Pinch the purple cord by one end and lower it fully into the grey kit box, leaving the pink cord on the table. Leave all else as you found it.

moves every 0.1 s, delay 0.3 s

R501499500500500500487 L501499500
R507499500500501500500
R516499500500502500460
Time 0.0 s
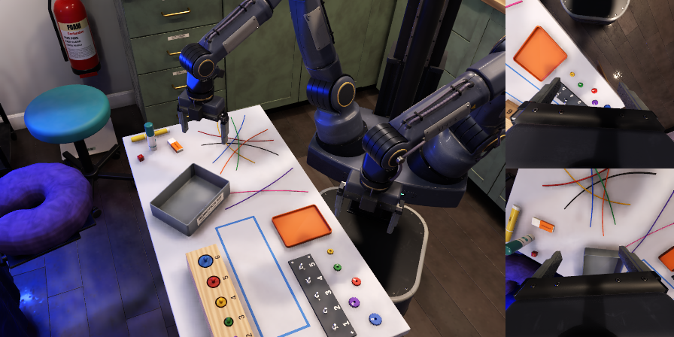C545 R468700479500600500592500460110e525609522 L564702407500600500592500460110e629614438

R528499499500504500500 L502500501
R539499498500506500460
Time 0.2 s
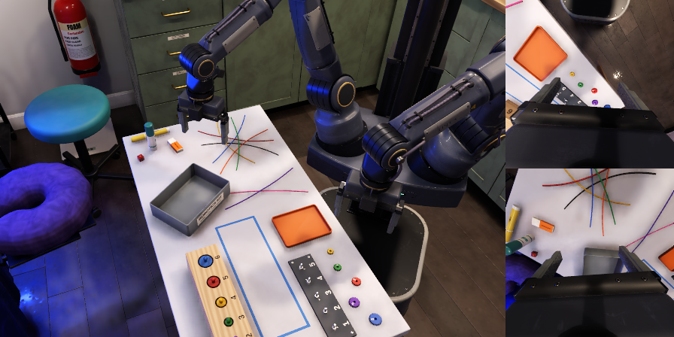C545 R468700479500600500592500460110e525609522 L564702407500600500592500460110e629614438

R547500498500507500460
R552502498500508500460
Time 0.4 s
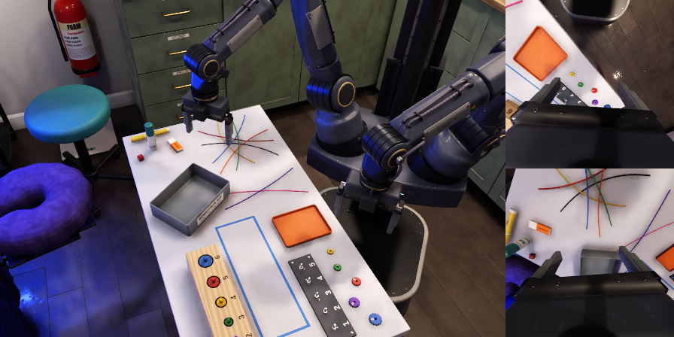C545 R474700479500600500590500457098e528608524 L564702407500600500592500460110e629614438

R552504497500508500460
R551506497500507500468
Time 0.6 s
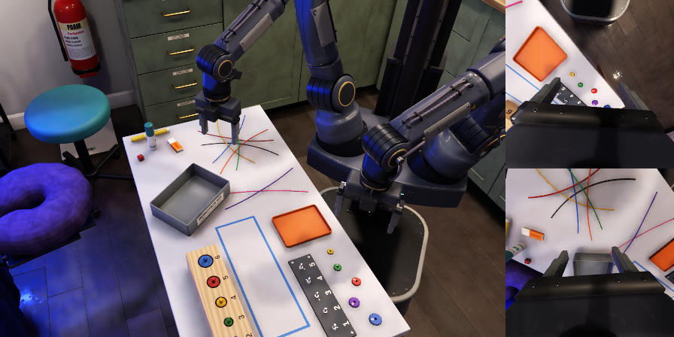C545 R483701478500600500588500453069e533607529 L564702407500600500592500460110e629614438

R550510498500507500500
R550514498500508500500
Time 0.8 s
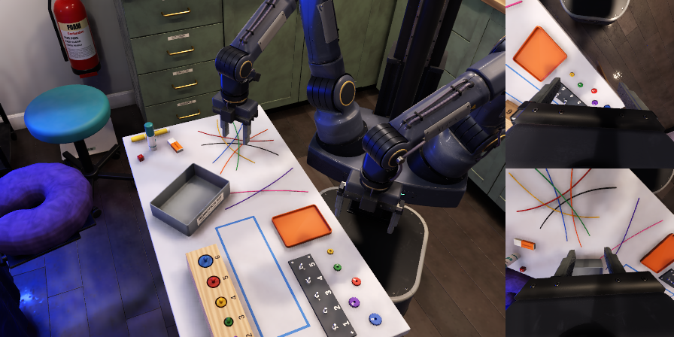C545 R494702477500600500585500447040e536607533 L564702407500600500592500460110e629614438

R547521498500508499500
R542528497499508499500
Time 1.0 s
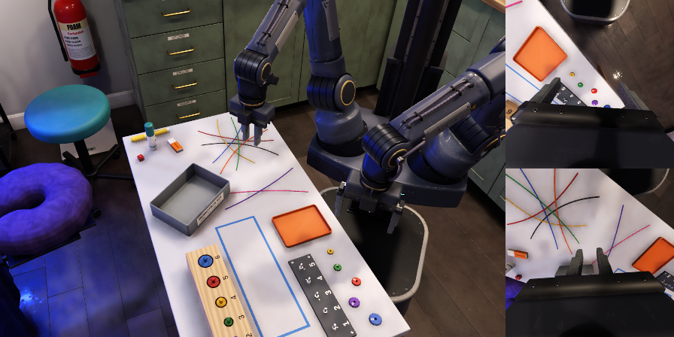C545 R505704476499600500582501443023e539607536 L564702407500600500592500460110e629614438

R533535498499507499500
R524539499500506500500
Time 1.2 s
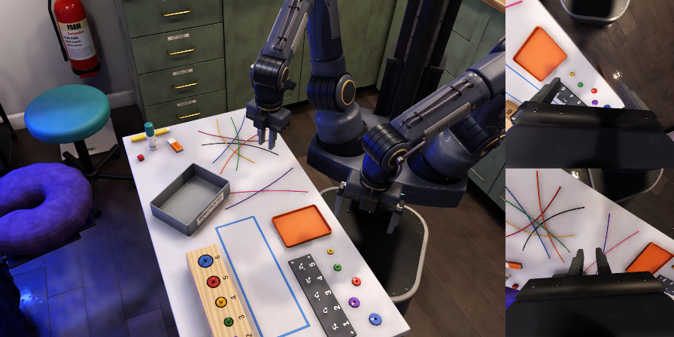C545 R515708476499600500579501438023e539607537 L564702407500600500592500460110e629614438

R515534500500504500500
R507524500
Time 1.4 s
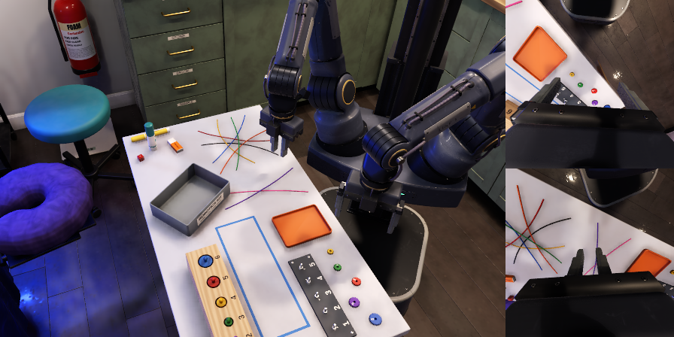C545 R522715475499600500575500434023e537607534 L564702407500600500592500460110e629614438

R502513500
R501507501
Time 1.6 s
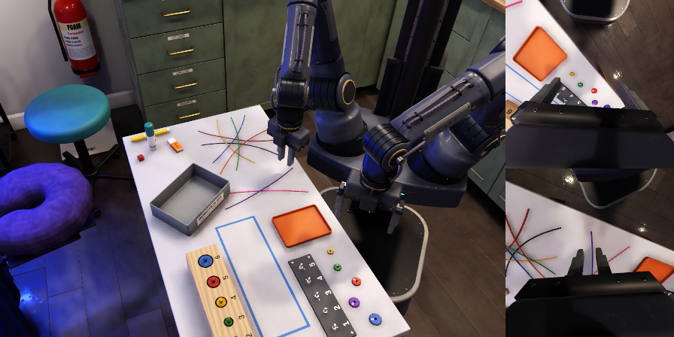C545 R525723475499600500573501432023e532607528 L564702407500600500592500460110e629614438

R501503501
hold
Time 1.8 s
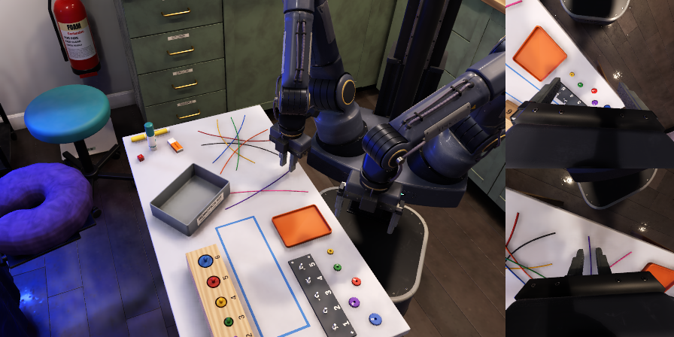C545 R526726475500600500573500432023e529608525 L564702407500600500592500460110e629614438

hold
hold
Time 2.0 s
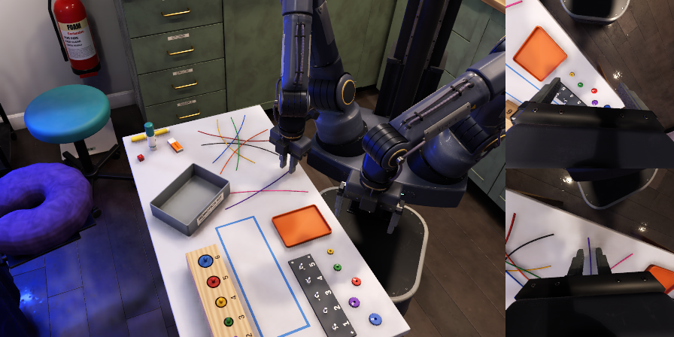C545 R526727475500600500573500432023e529608524 L564702407500600500592500460110e629614438

hold
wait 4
R501501500
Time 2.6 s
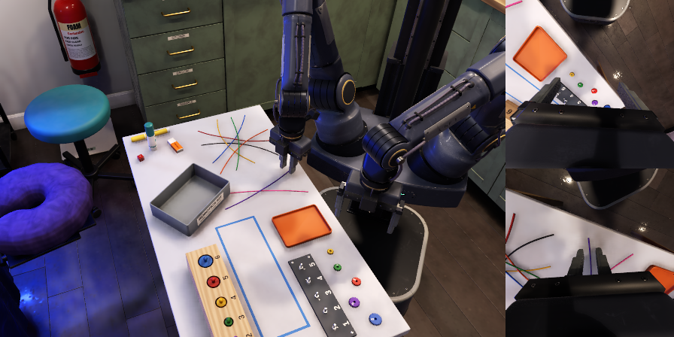C545 R526727475500600500573500432023e529608524 L564702407500600500592500460110e629614438

R500503500500501500500
R500505500
R501505500
R501504500
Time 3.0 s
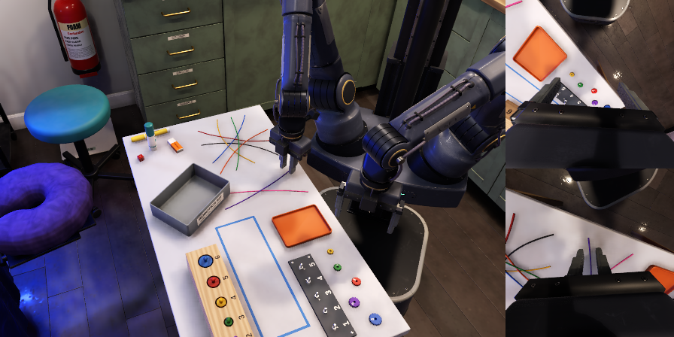C545 R526728475500600500573500432023e528608523 L564702407500600500592500460110e629614438

R501504501
R501504501
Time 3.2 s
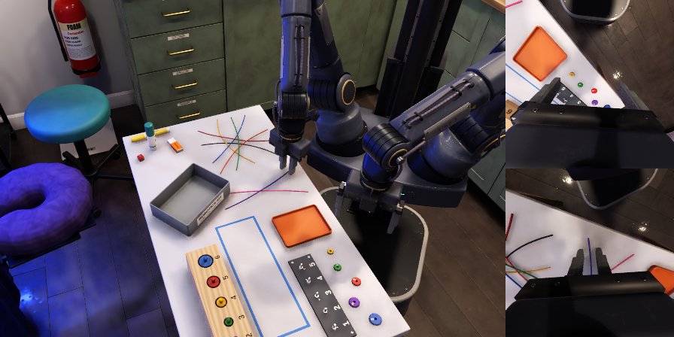C545 R526729474500600500572500431023e527608522 L564702407500600500592500460110e629614438

R501504501
R501504500
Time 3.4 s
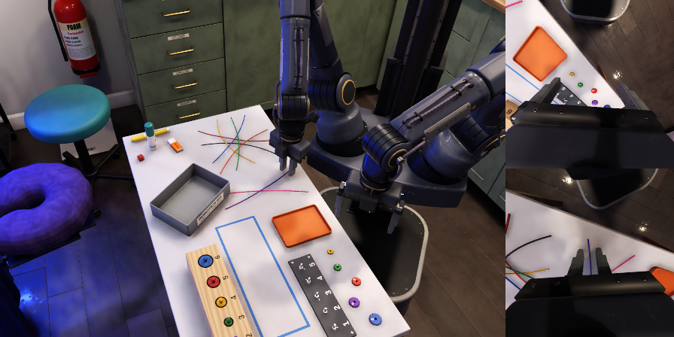C545 R526730474500600500572500431023e526608521 L564702407500600500592500460110e629614438

R501499501
hold
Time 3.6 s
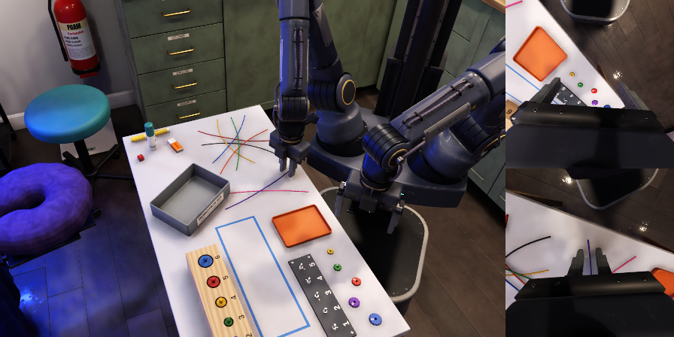C545 R526731475500600500572500431023e526609520 L564702407500600500592500460110e629614438

hold
hold
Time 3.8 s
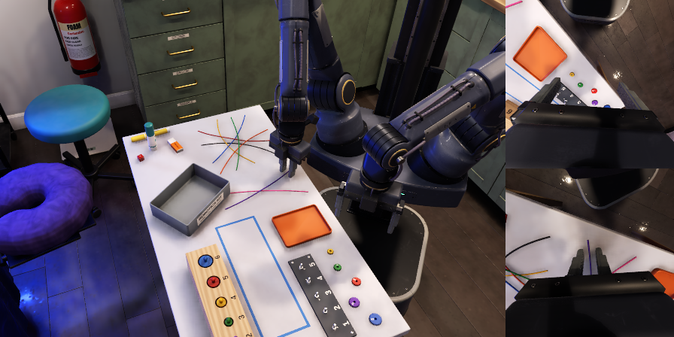C545 R526731474500600500572500431022e526609520 L564702407500600500592500460110e629614438

hold
hold
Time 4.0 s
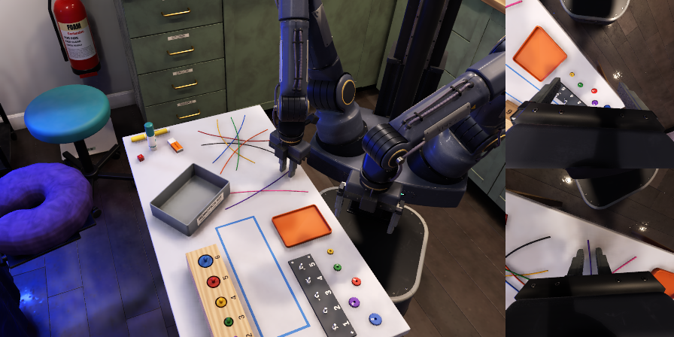C545 R526731475500600500572500431023e526609520 L564702407500600500592500460110e629614438

R500500500500500500478
hold
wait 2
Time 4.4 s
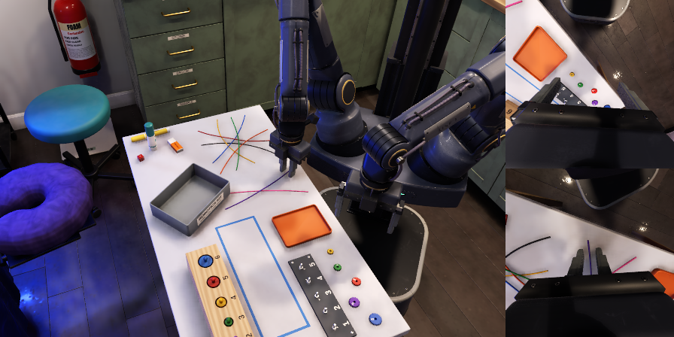C545 R526731475500600500572500431023e526609520 L564702407500600500592500460110e629614438

hold
hold
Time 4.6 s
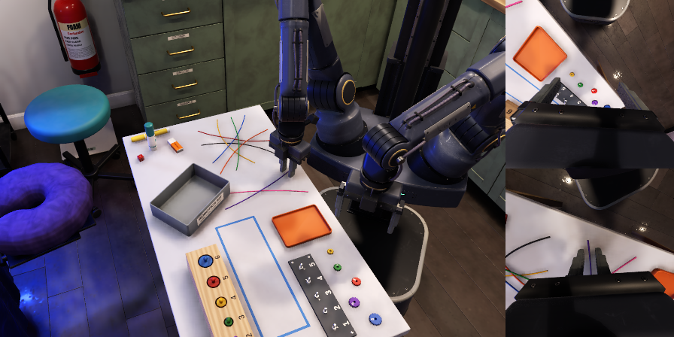C545 R526731474500600500572500431006e526609520 L564702407500600500592500460110e629614438

hold
hold
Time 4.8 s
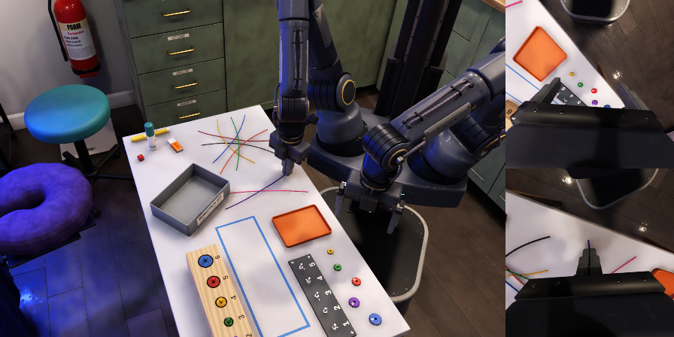C545 R526731474500600500572500431002e526609520 L564702407500600500592500460110e629614438

R500490500
R498480499
R495468494
R490460490
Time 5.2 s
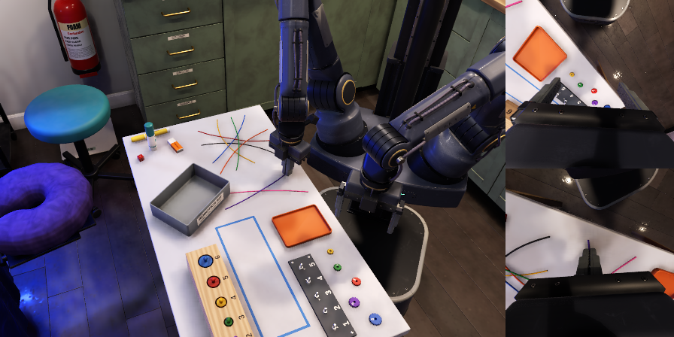C545 R525730474500600500572500431002e527608521 L564702407500600500592500460110e629614438

R487454487
R484451485
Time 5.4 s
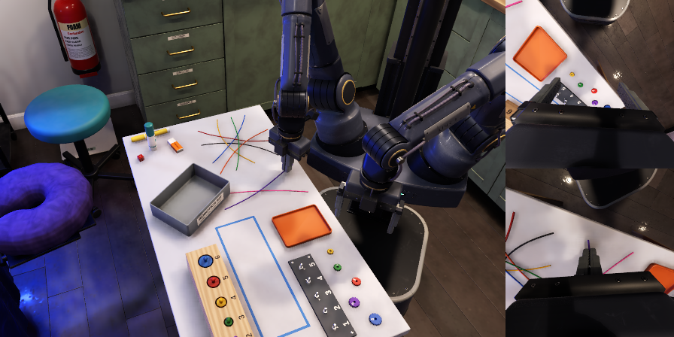C545 R524723473500600500572500431002e531608527 L564702407500600500592500460110e629614438

R484451484
R483450484
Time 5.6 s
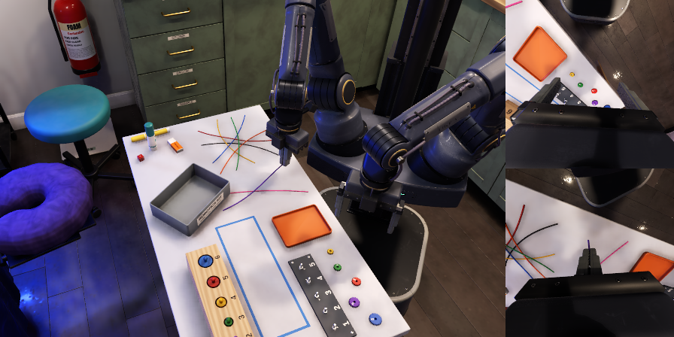C545 R521714471500600500572500431002e534607531 L564702407500600500592500460110e629614438

R484452484500502500500
R483452484500504500500
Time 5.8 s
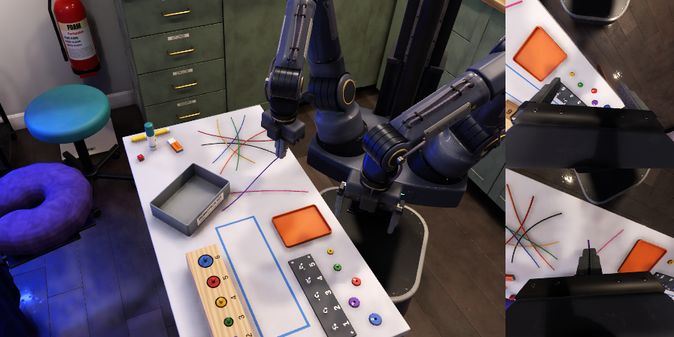C545 R517703467500600500572500431002e536607534 L564702407500600500592500460110e629614438

R481453484500505500500
R478455485500505500500
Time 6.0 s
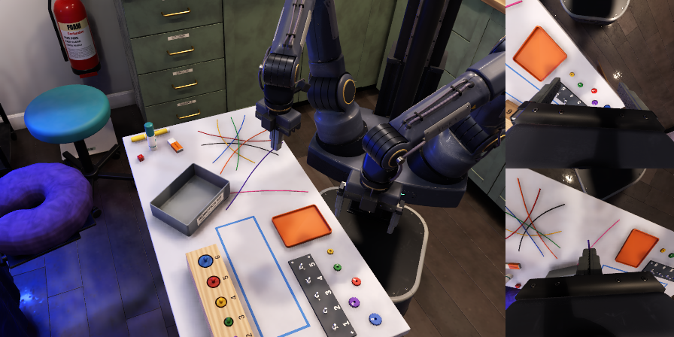C545 R514693464500600500572500430002e536607534 L564702407500600500592500460110e629614438

R469461486500505500500
R460470489501505501500
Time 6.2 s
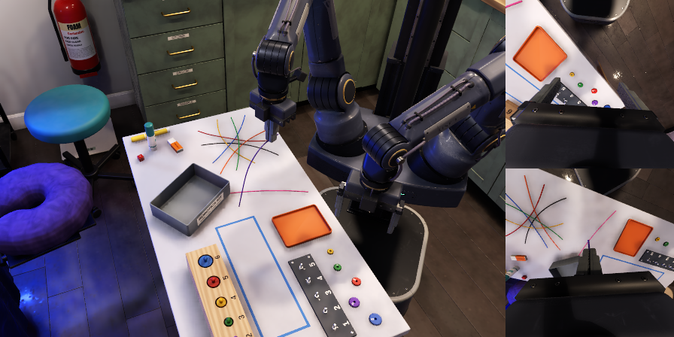C545 R510683460500600500569499428002e535607533 L564702407500600500592500460110e629614438

R453484493501505501500
R452496497500504500500
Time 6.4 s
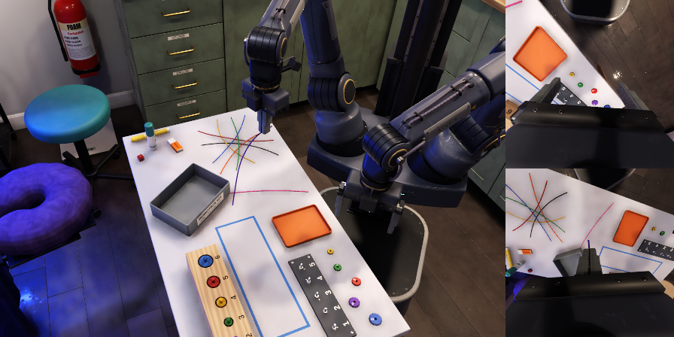C545 R504674457501600499567499426002e533607530 L564702407500600500592500460110e629614438

R455503500500504500500
R460505501500503501500
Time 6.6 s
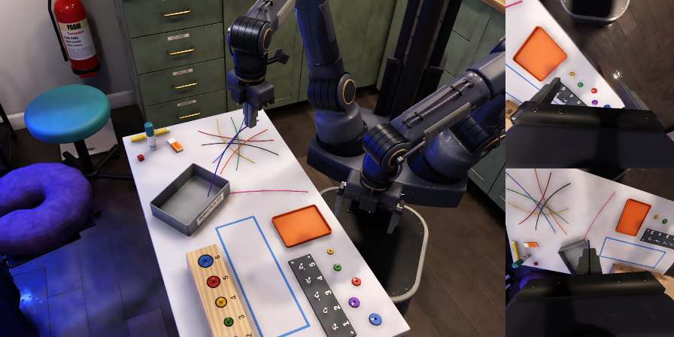C545 R494670456500600500564500423002e530608525 L564702407500600500592500460110e629614438

R468505501500503501500
R475504501
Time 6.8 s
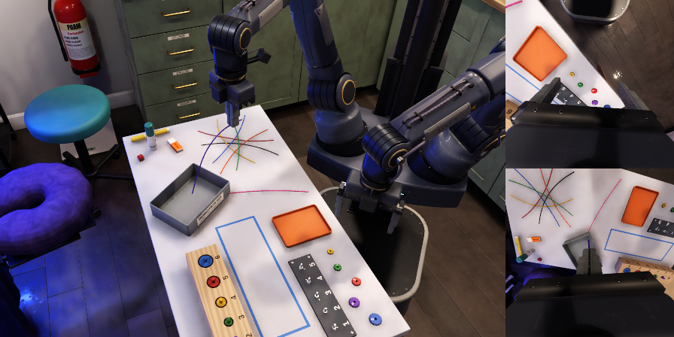C545 R484671456501600500562499421002e526608521 L564702407500600500592500460110e629614438

R484502501500502501500
R490501500
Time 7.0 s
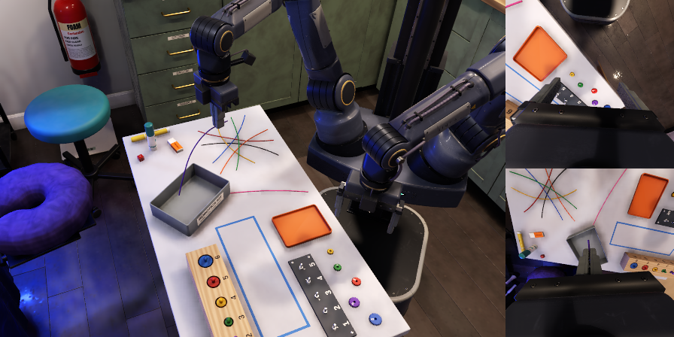C545 R476672456501600500560500420002e524609518 L564702407500600500592500460110e629614438

R496500500
hold
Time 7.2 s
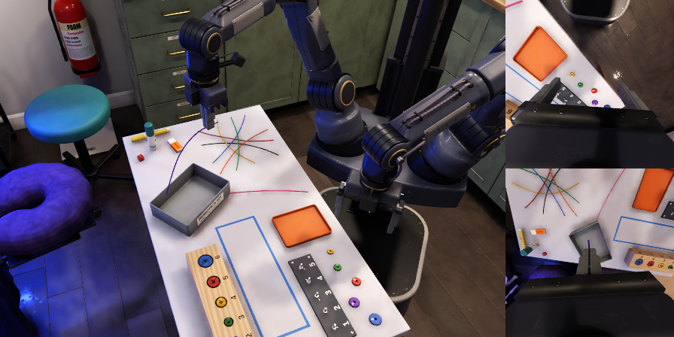C545 R472673456500600500559500419002e522610516 L564702407500600500592500460110e629614438

hold
hold
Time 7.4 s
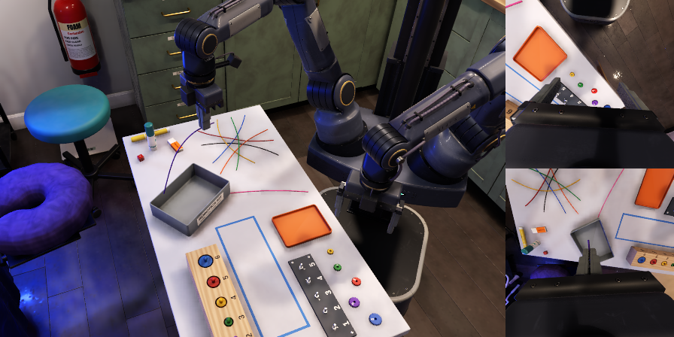C545 R471673456500600500559500419002e521610516 L564702407500600500592500460110e629614438

hold
hold
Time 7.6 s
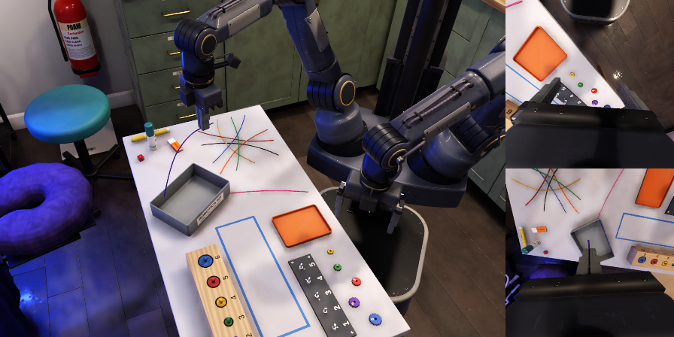C545 R471673456500600500559500419002e521610516 L564702407500600500592500460110e629614438

R502499501
hold
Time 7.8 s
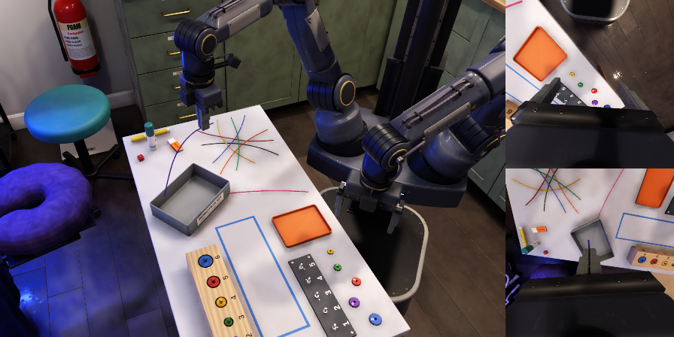C545 R471673456500600500559500419002e521610516 L564702407500600500592500460110e629614438

hold
hold
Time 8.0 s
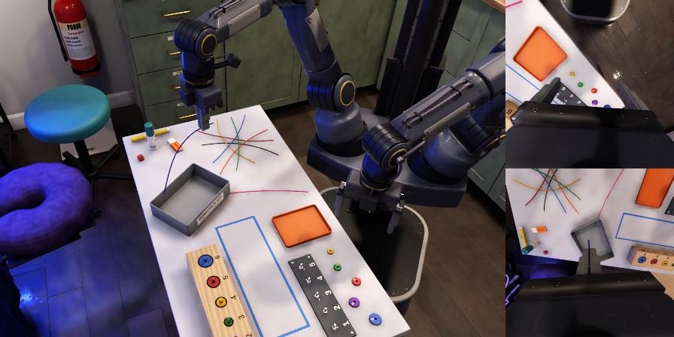C545 R471673456500600500559500419002e521610516 L564702407500600500592500460110e629614438

hold
hold
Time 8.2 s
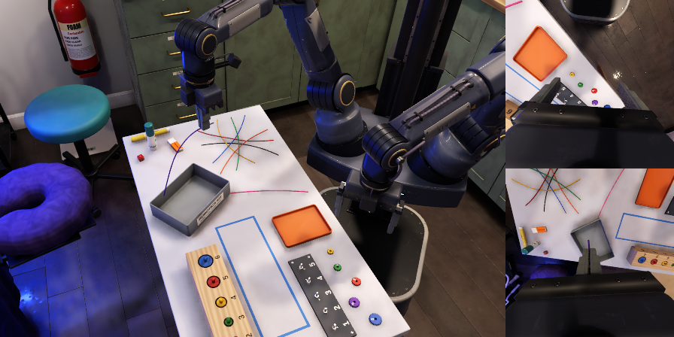C545 R471673456500600500559500419002e521610516 L564702407500600500592500460110e629614438

hold
hold
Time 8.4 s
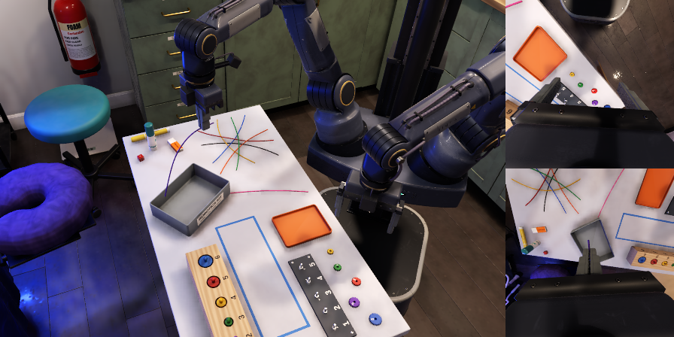C545 R471673456500600500559500419002e521610516 L564702407500600500592500460110e629614438

hold
hold
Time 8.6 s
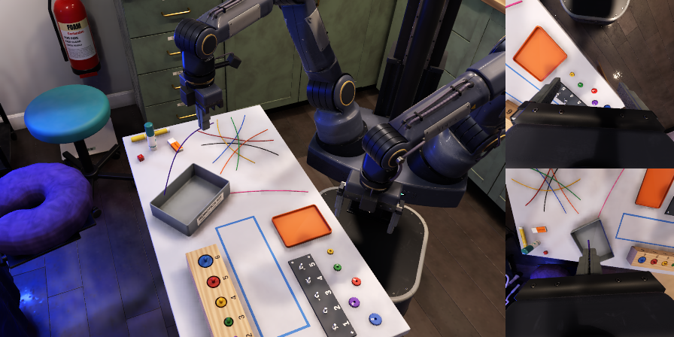C545 R471673456500600500559500419002e521610516 L564702407500600500592500460110e629614438

hold
hold
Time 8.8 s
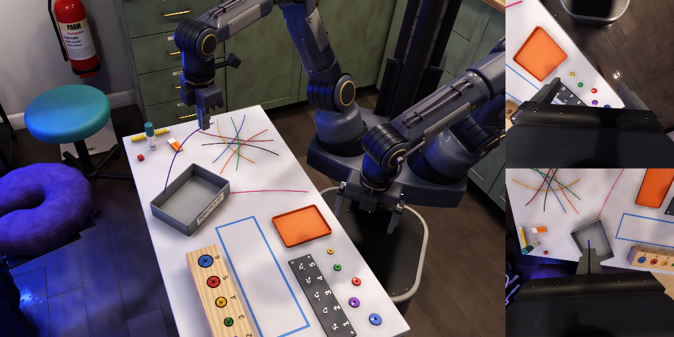C545 R471673456500600500559500419002e521610516 L564702407500600500592500460110e629614438

R499508500
R495518499
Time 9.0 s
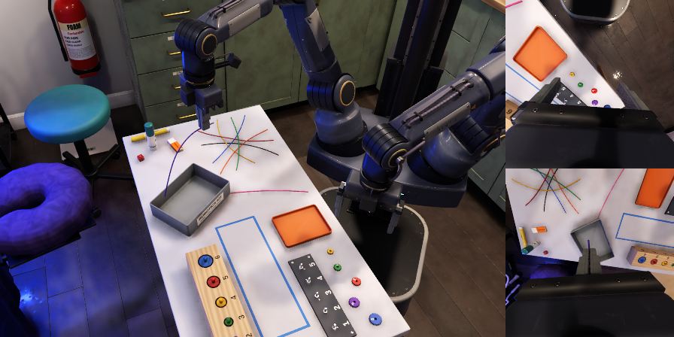C545 R471673456500600500559500419002e521610516 L564702407500600500592500460110e629614438

R487527497
R481530496
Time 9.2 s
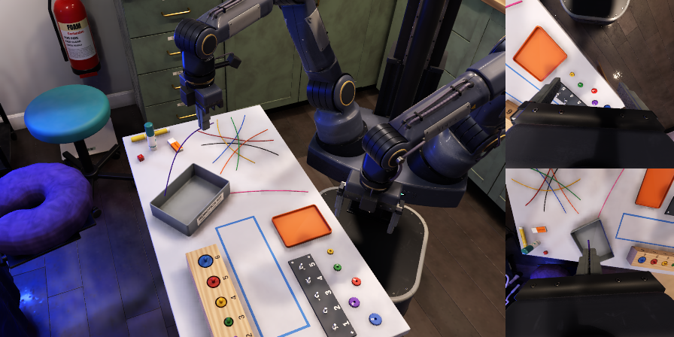C545 R471674456500600500559500419002e521610516 L564702407500600500592500460110e629614438

R484532496
R492532496499498500500
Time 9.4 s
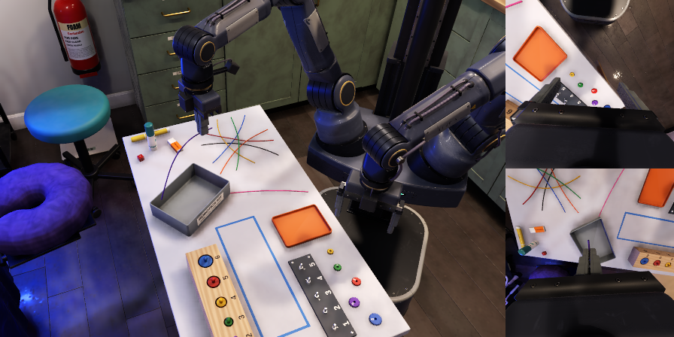C545 R468680455500600501559500419002e519611514 L564702407500600500592500460110e629614438

R502529498499491501500
R509526500500485501500
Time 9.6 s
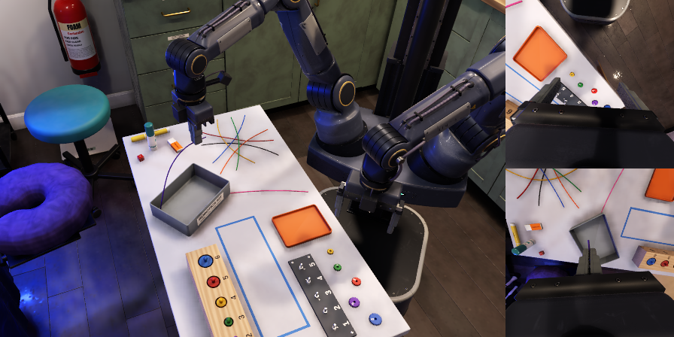C545 R464687454500600501559500419002e516613511 L564702407500600500592500460110e629614438

R513524501500482500500
R512524500500482500500
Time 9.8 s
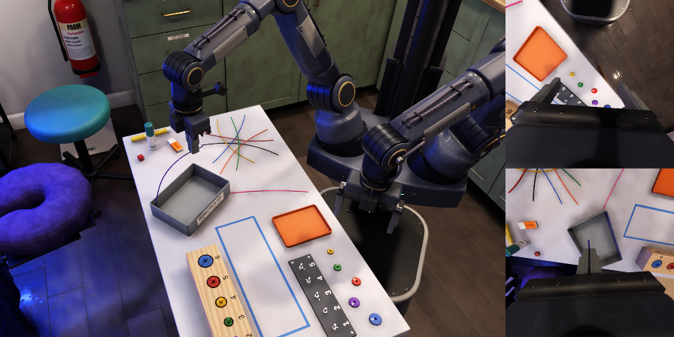C545 R464694454500600500563500422002e515614510 L564702407500600500592500460110e629614438

R510524500500481500500
R508524499500481500500
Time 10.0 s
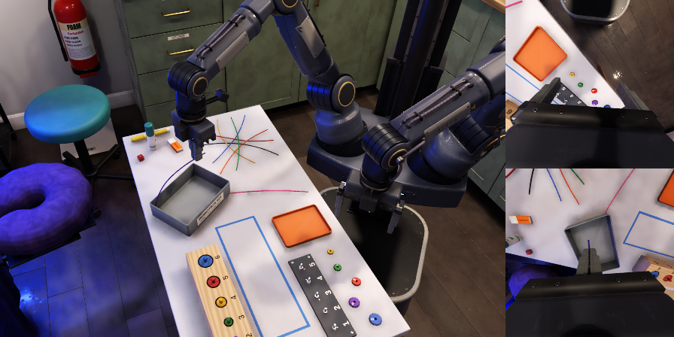C545 R466699454500600500573500431002e514614510 L564702407500600500592500460110e629614438

R506523499499483500500
R505521500499484500500
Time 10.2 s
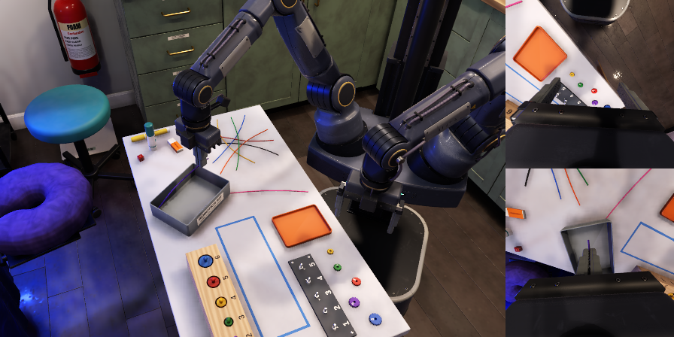C545 R468704454500600500582500442002e514615509 L564702407500600500592500460110e629614438

R503516500500487500500
R502511500500491500500
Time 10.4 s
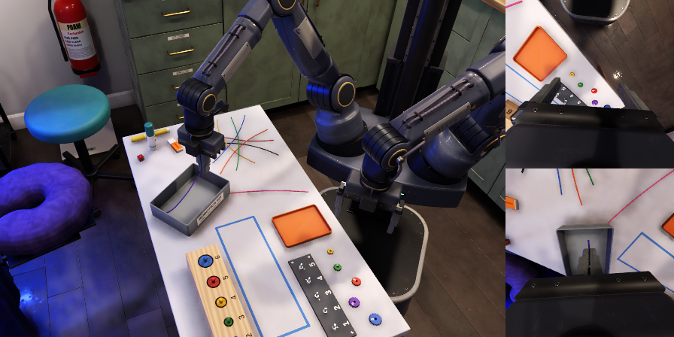C545 R469710453500600500588500453002e512616509 L564702407500600500592500460110e629614438

R501504500500496501500
hold
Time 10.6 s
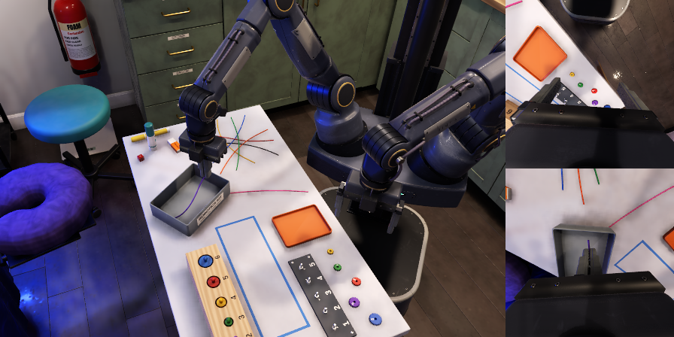C545 R470714453500600500593500463002e511616508 L564702407500600500592500460110e629614438

R501499501500500500500
hold
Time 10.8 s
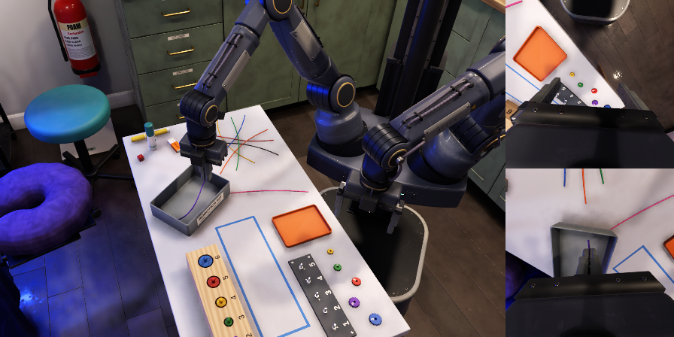C545 R470715453500600500594500466002e511617508 L564702407500600500592500460110e629614438

R501499500
R501499500
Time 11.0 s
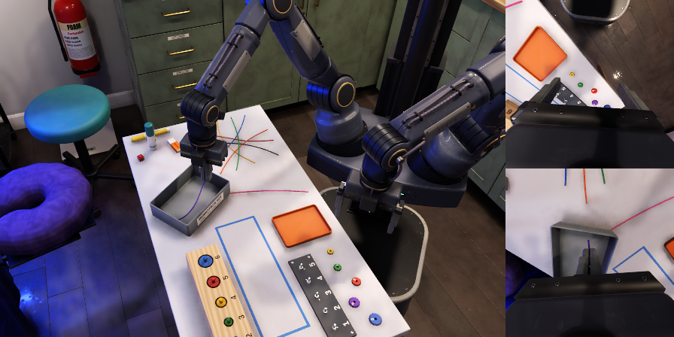C545 R470715453500600500594500466002e511617508 L564702407500600500592500460110e629614438

R502503500500497500500
R502507501500494500500
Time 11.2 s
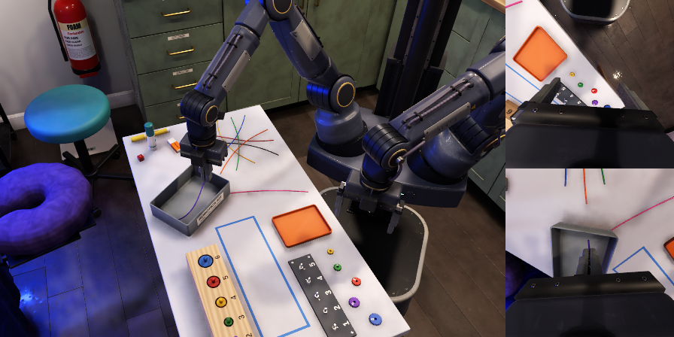C545 R470715453500600500594500466002e510617508 L564702407500600500592500460110e629614438

R502513502500490500500
R503517502500488500500
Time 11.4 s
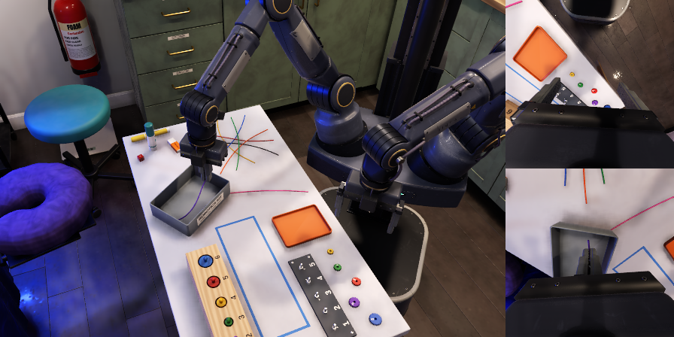C545 R470716453500600500595500468002e510617507 L564702407500600500592500460110e629614438

R503519502500490501500
R504519503500495501500
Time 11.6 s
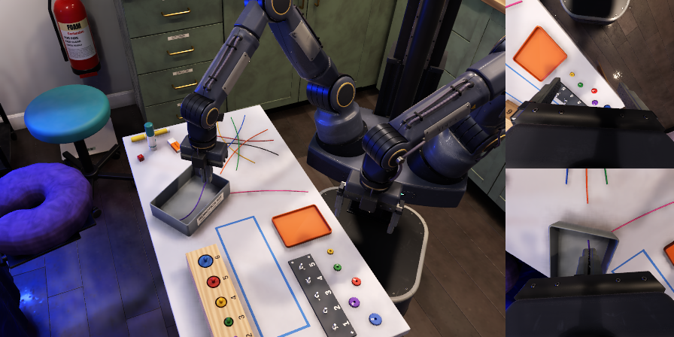C545 R470718453500600500597500474002e509618507 L564702407500600500592500460110e629614438

R503517504500498500500
R503514504500499500536
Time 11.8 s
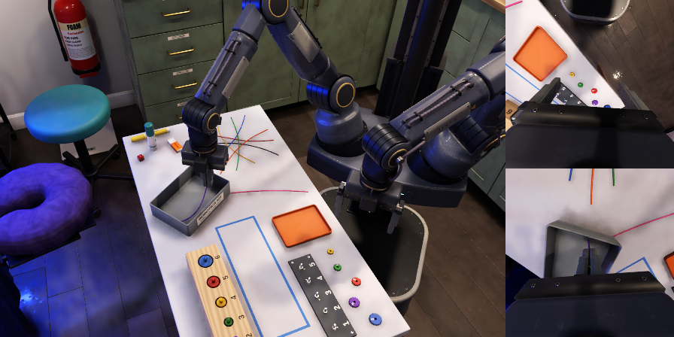C545 R470723454500600500598500482002e508619506 L564702407500600500592500460110e629614438

hold
R502501501
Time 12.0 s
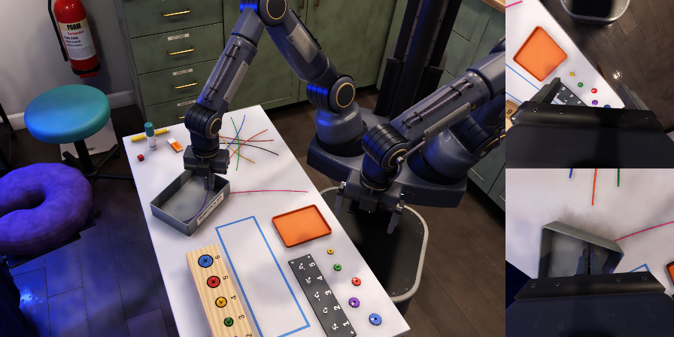C545 R471727454500600500599500484002e507620505 L564702407500600500592500460110e629614438

hold
hold
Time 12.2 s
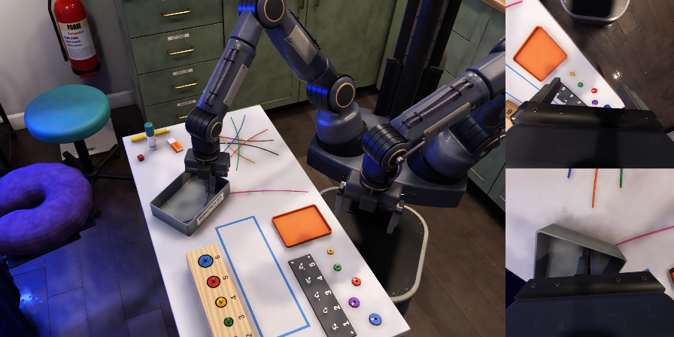C545 R471729455500600500599500484002e506620505 L564702407500600500592500460110e629614438

hold
hold
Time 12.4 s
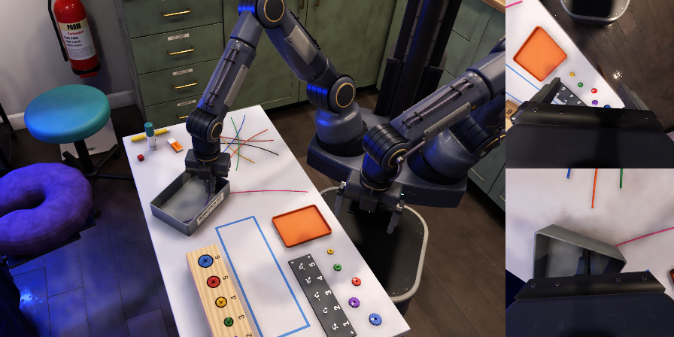C545 R471729455500600500599500484013e506620505 L564702407500600500592500460110e629614438

hold
hold
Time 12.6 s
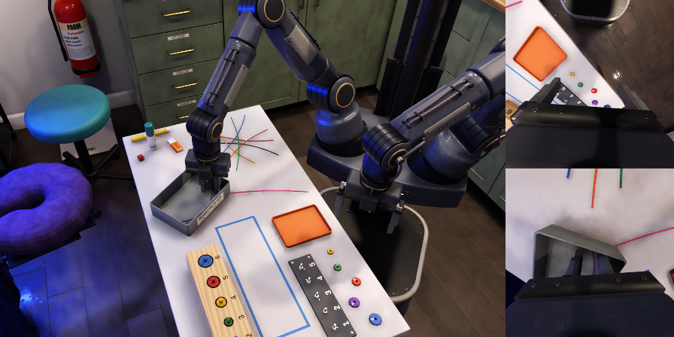C545 R471729455500600500599500484038e506620505 L564702407500600500592500460110e629614438

hold
R501490501
R501479501
R501465500
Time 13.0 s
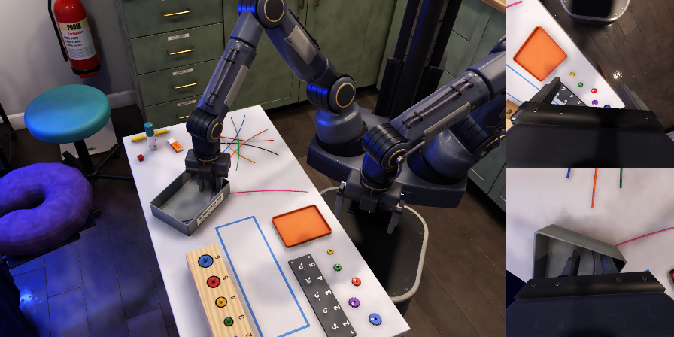C545 R471729455500600500599500484038e506620505 L564702407500600500592500460110e629614438

R501457500
R501453500
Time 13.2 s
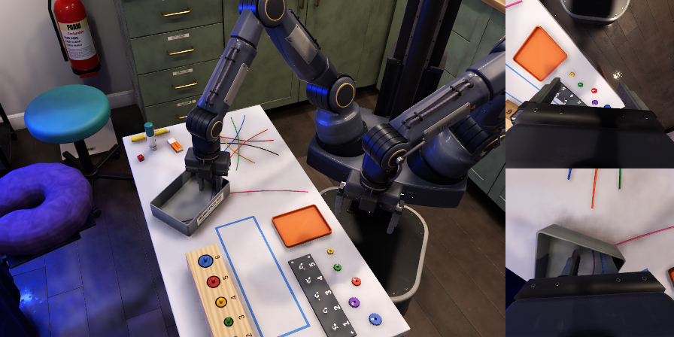C545 R471725455500600500599500484038e508619506 L564702407500600500592500460110e629614438

R501454500
R501464501
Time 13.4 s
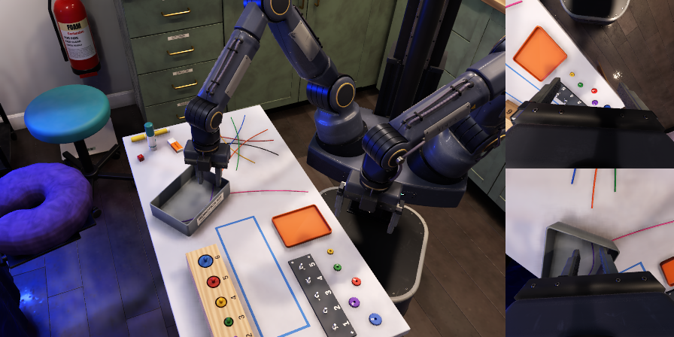C545 R471716455500600500599500484038e511616509 L564702407500600500592500460110e629614438

R501475501
R501487500
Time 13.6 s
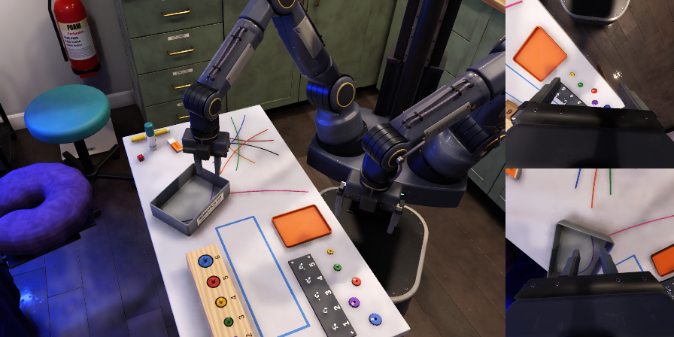C545 R471706455500600500599500484038e514614512 L564702407500600500592500460110e629614438

hold
hold
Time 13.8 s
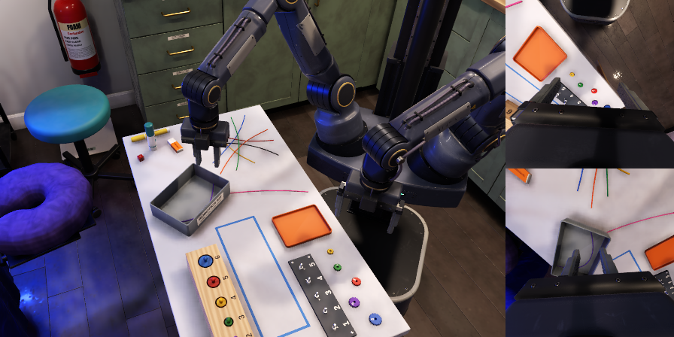C545 R471701455500600500599500484038e516613513 L564702407500600500592500460110e629614438

hold
hold
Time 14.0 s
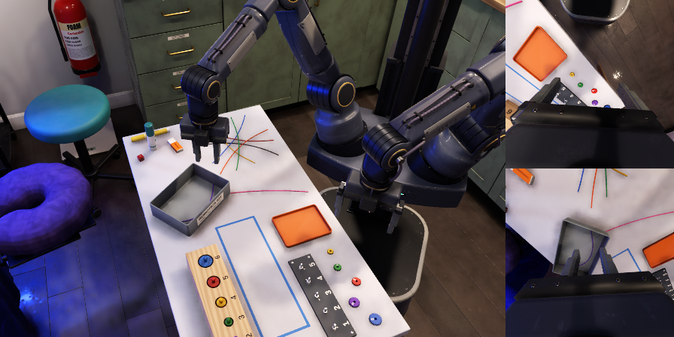C545 R471700455500600500599500484038e516613513 L564702407500600500592500460110e629614438

hold
hold
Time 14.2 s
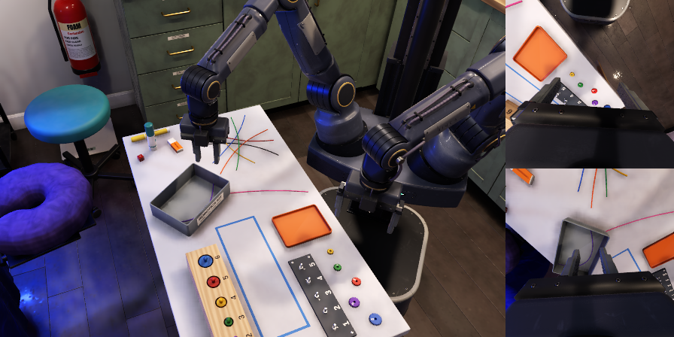C545 R471700455500600500599500484038e516613513 L564702407500600500592500460110e629614438

hold
hold
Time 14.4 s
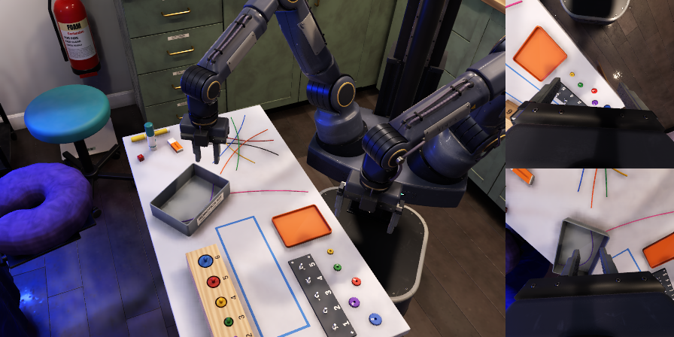C545 R471700455500600500599500484038e516613513 L564702407500600500592500460110e629614438

hold
hold
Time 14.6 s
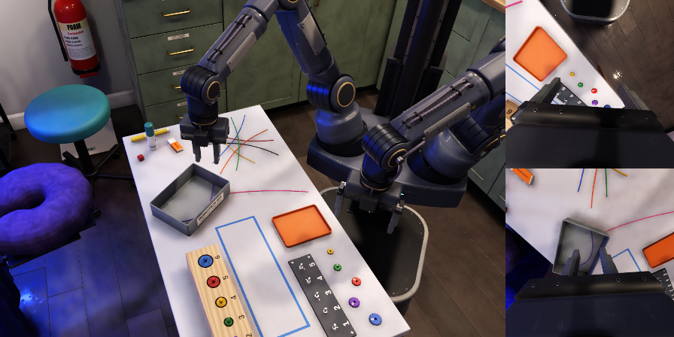C545 R471700455500600500599500484038e516613513 L564702407500600500592500460110e629614438

hold
hold
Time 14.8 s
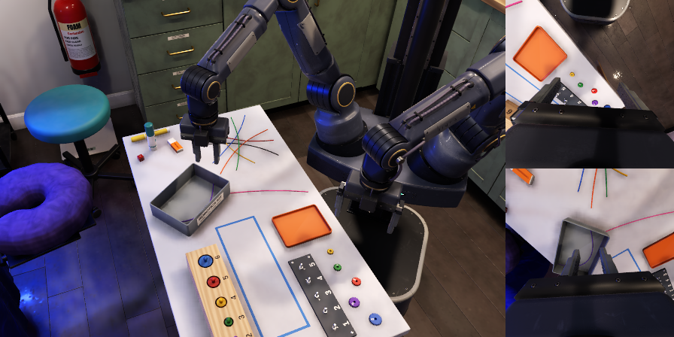C545 R471700455500600500599500484038e516613513 L564702407500600500592500460110e629614438

done
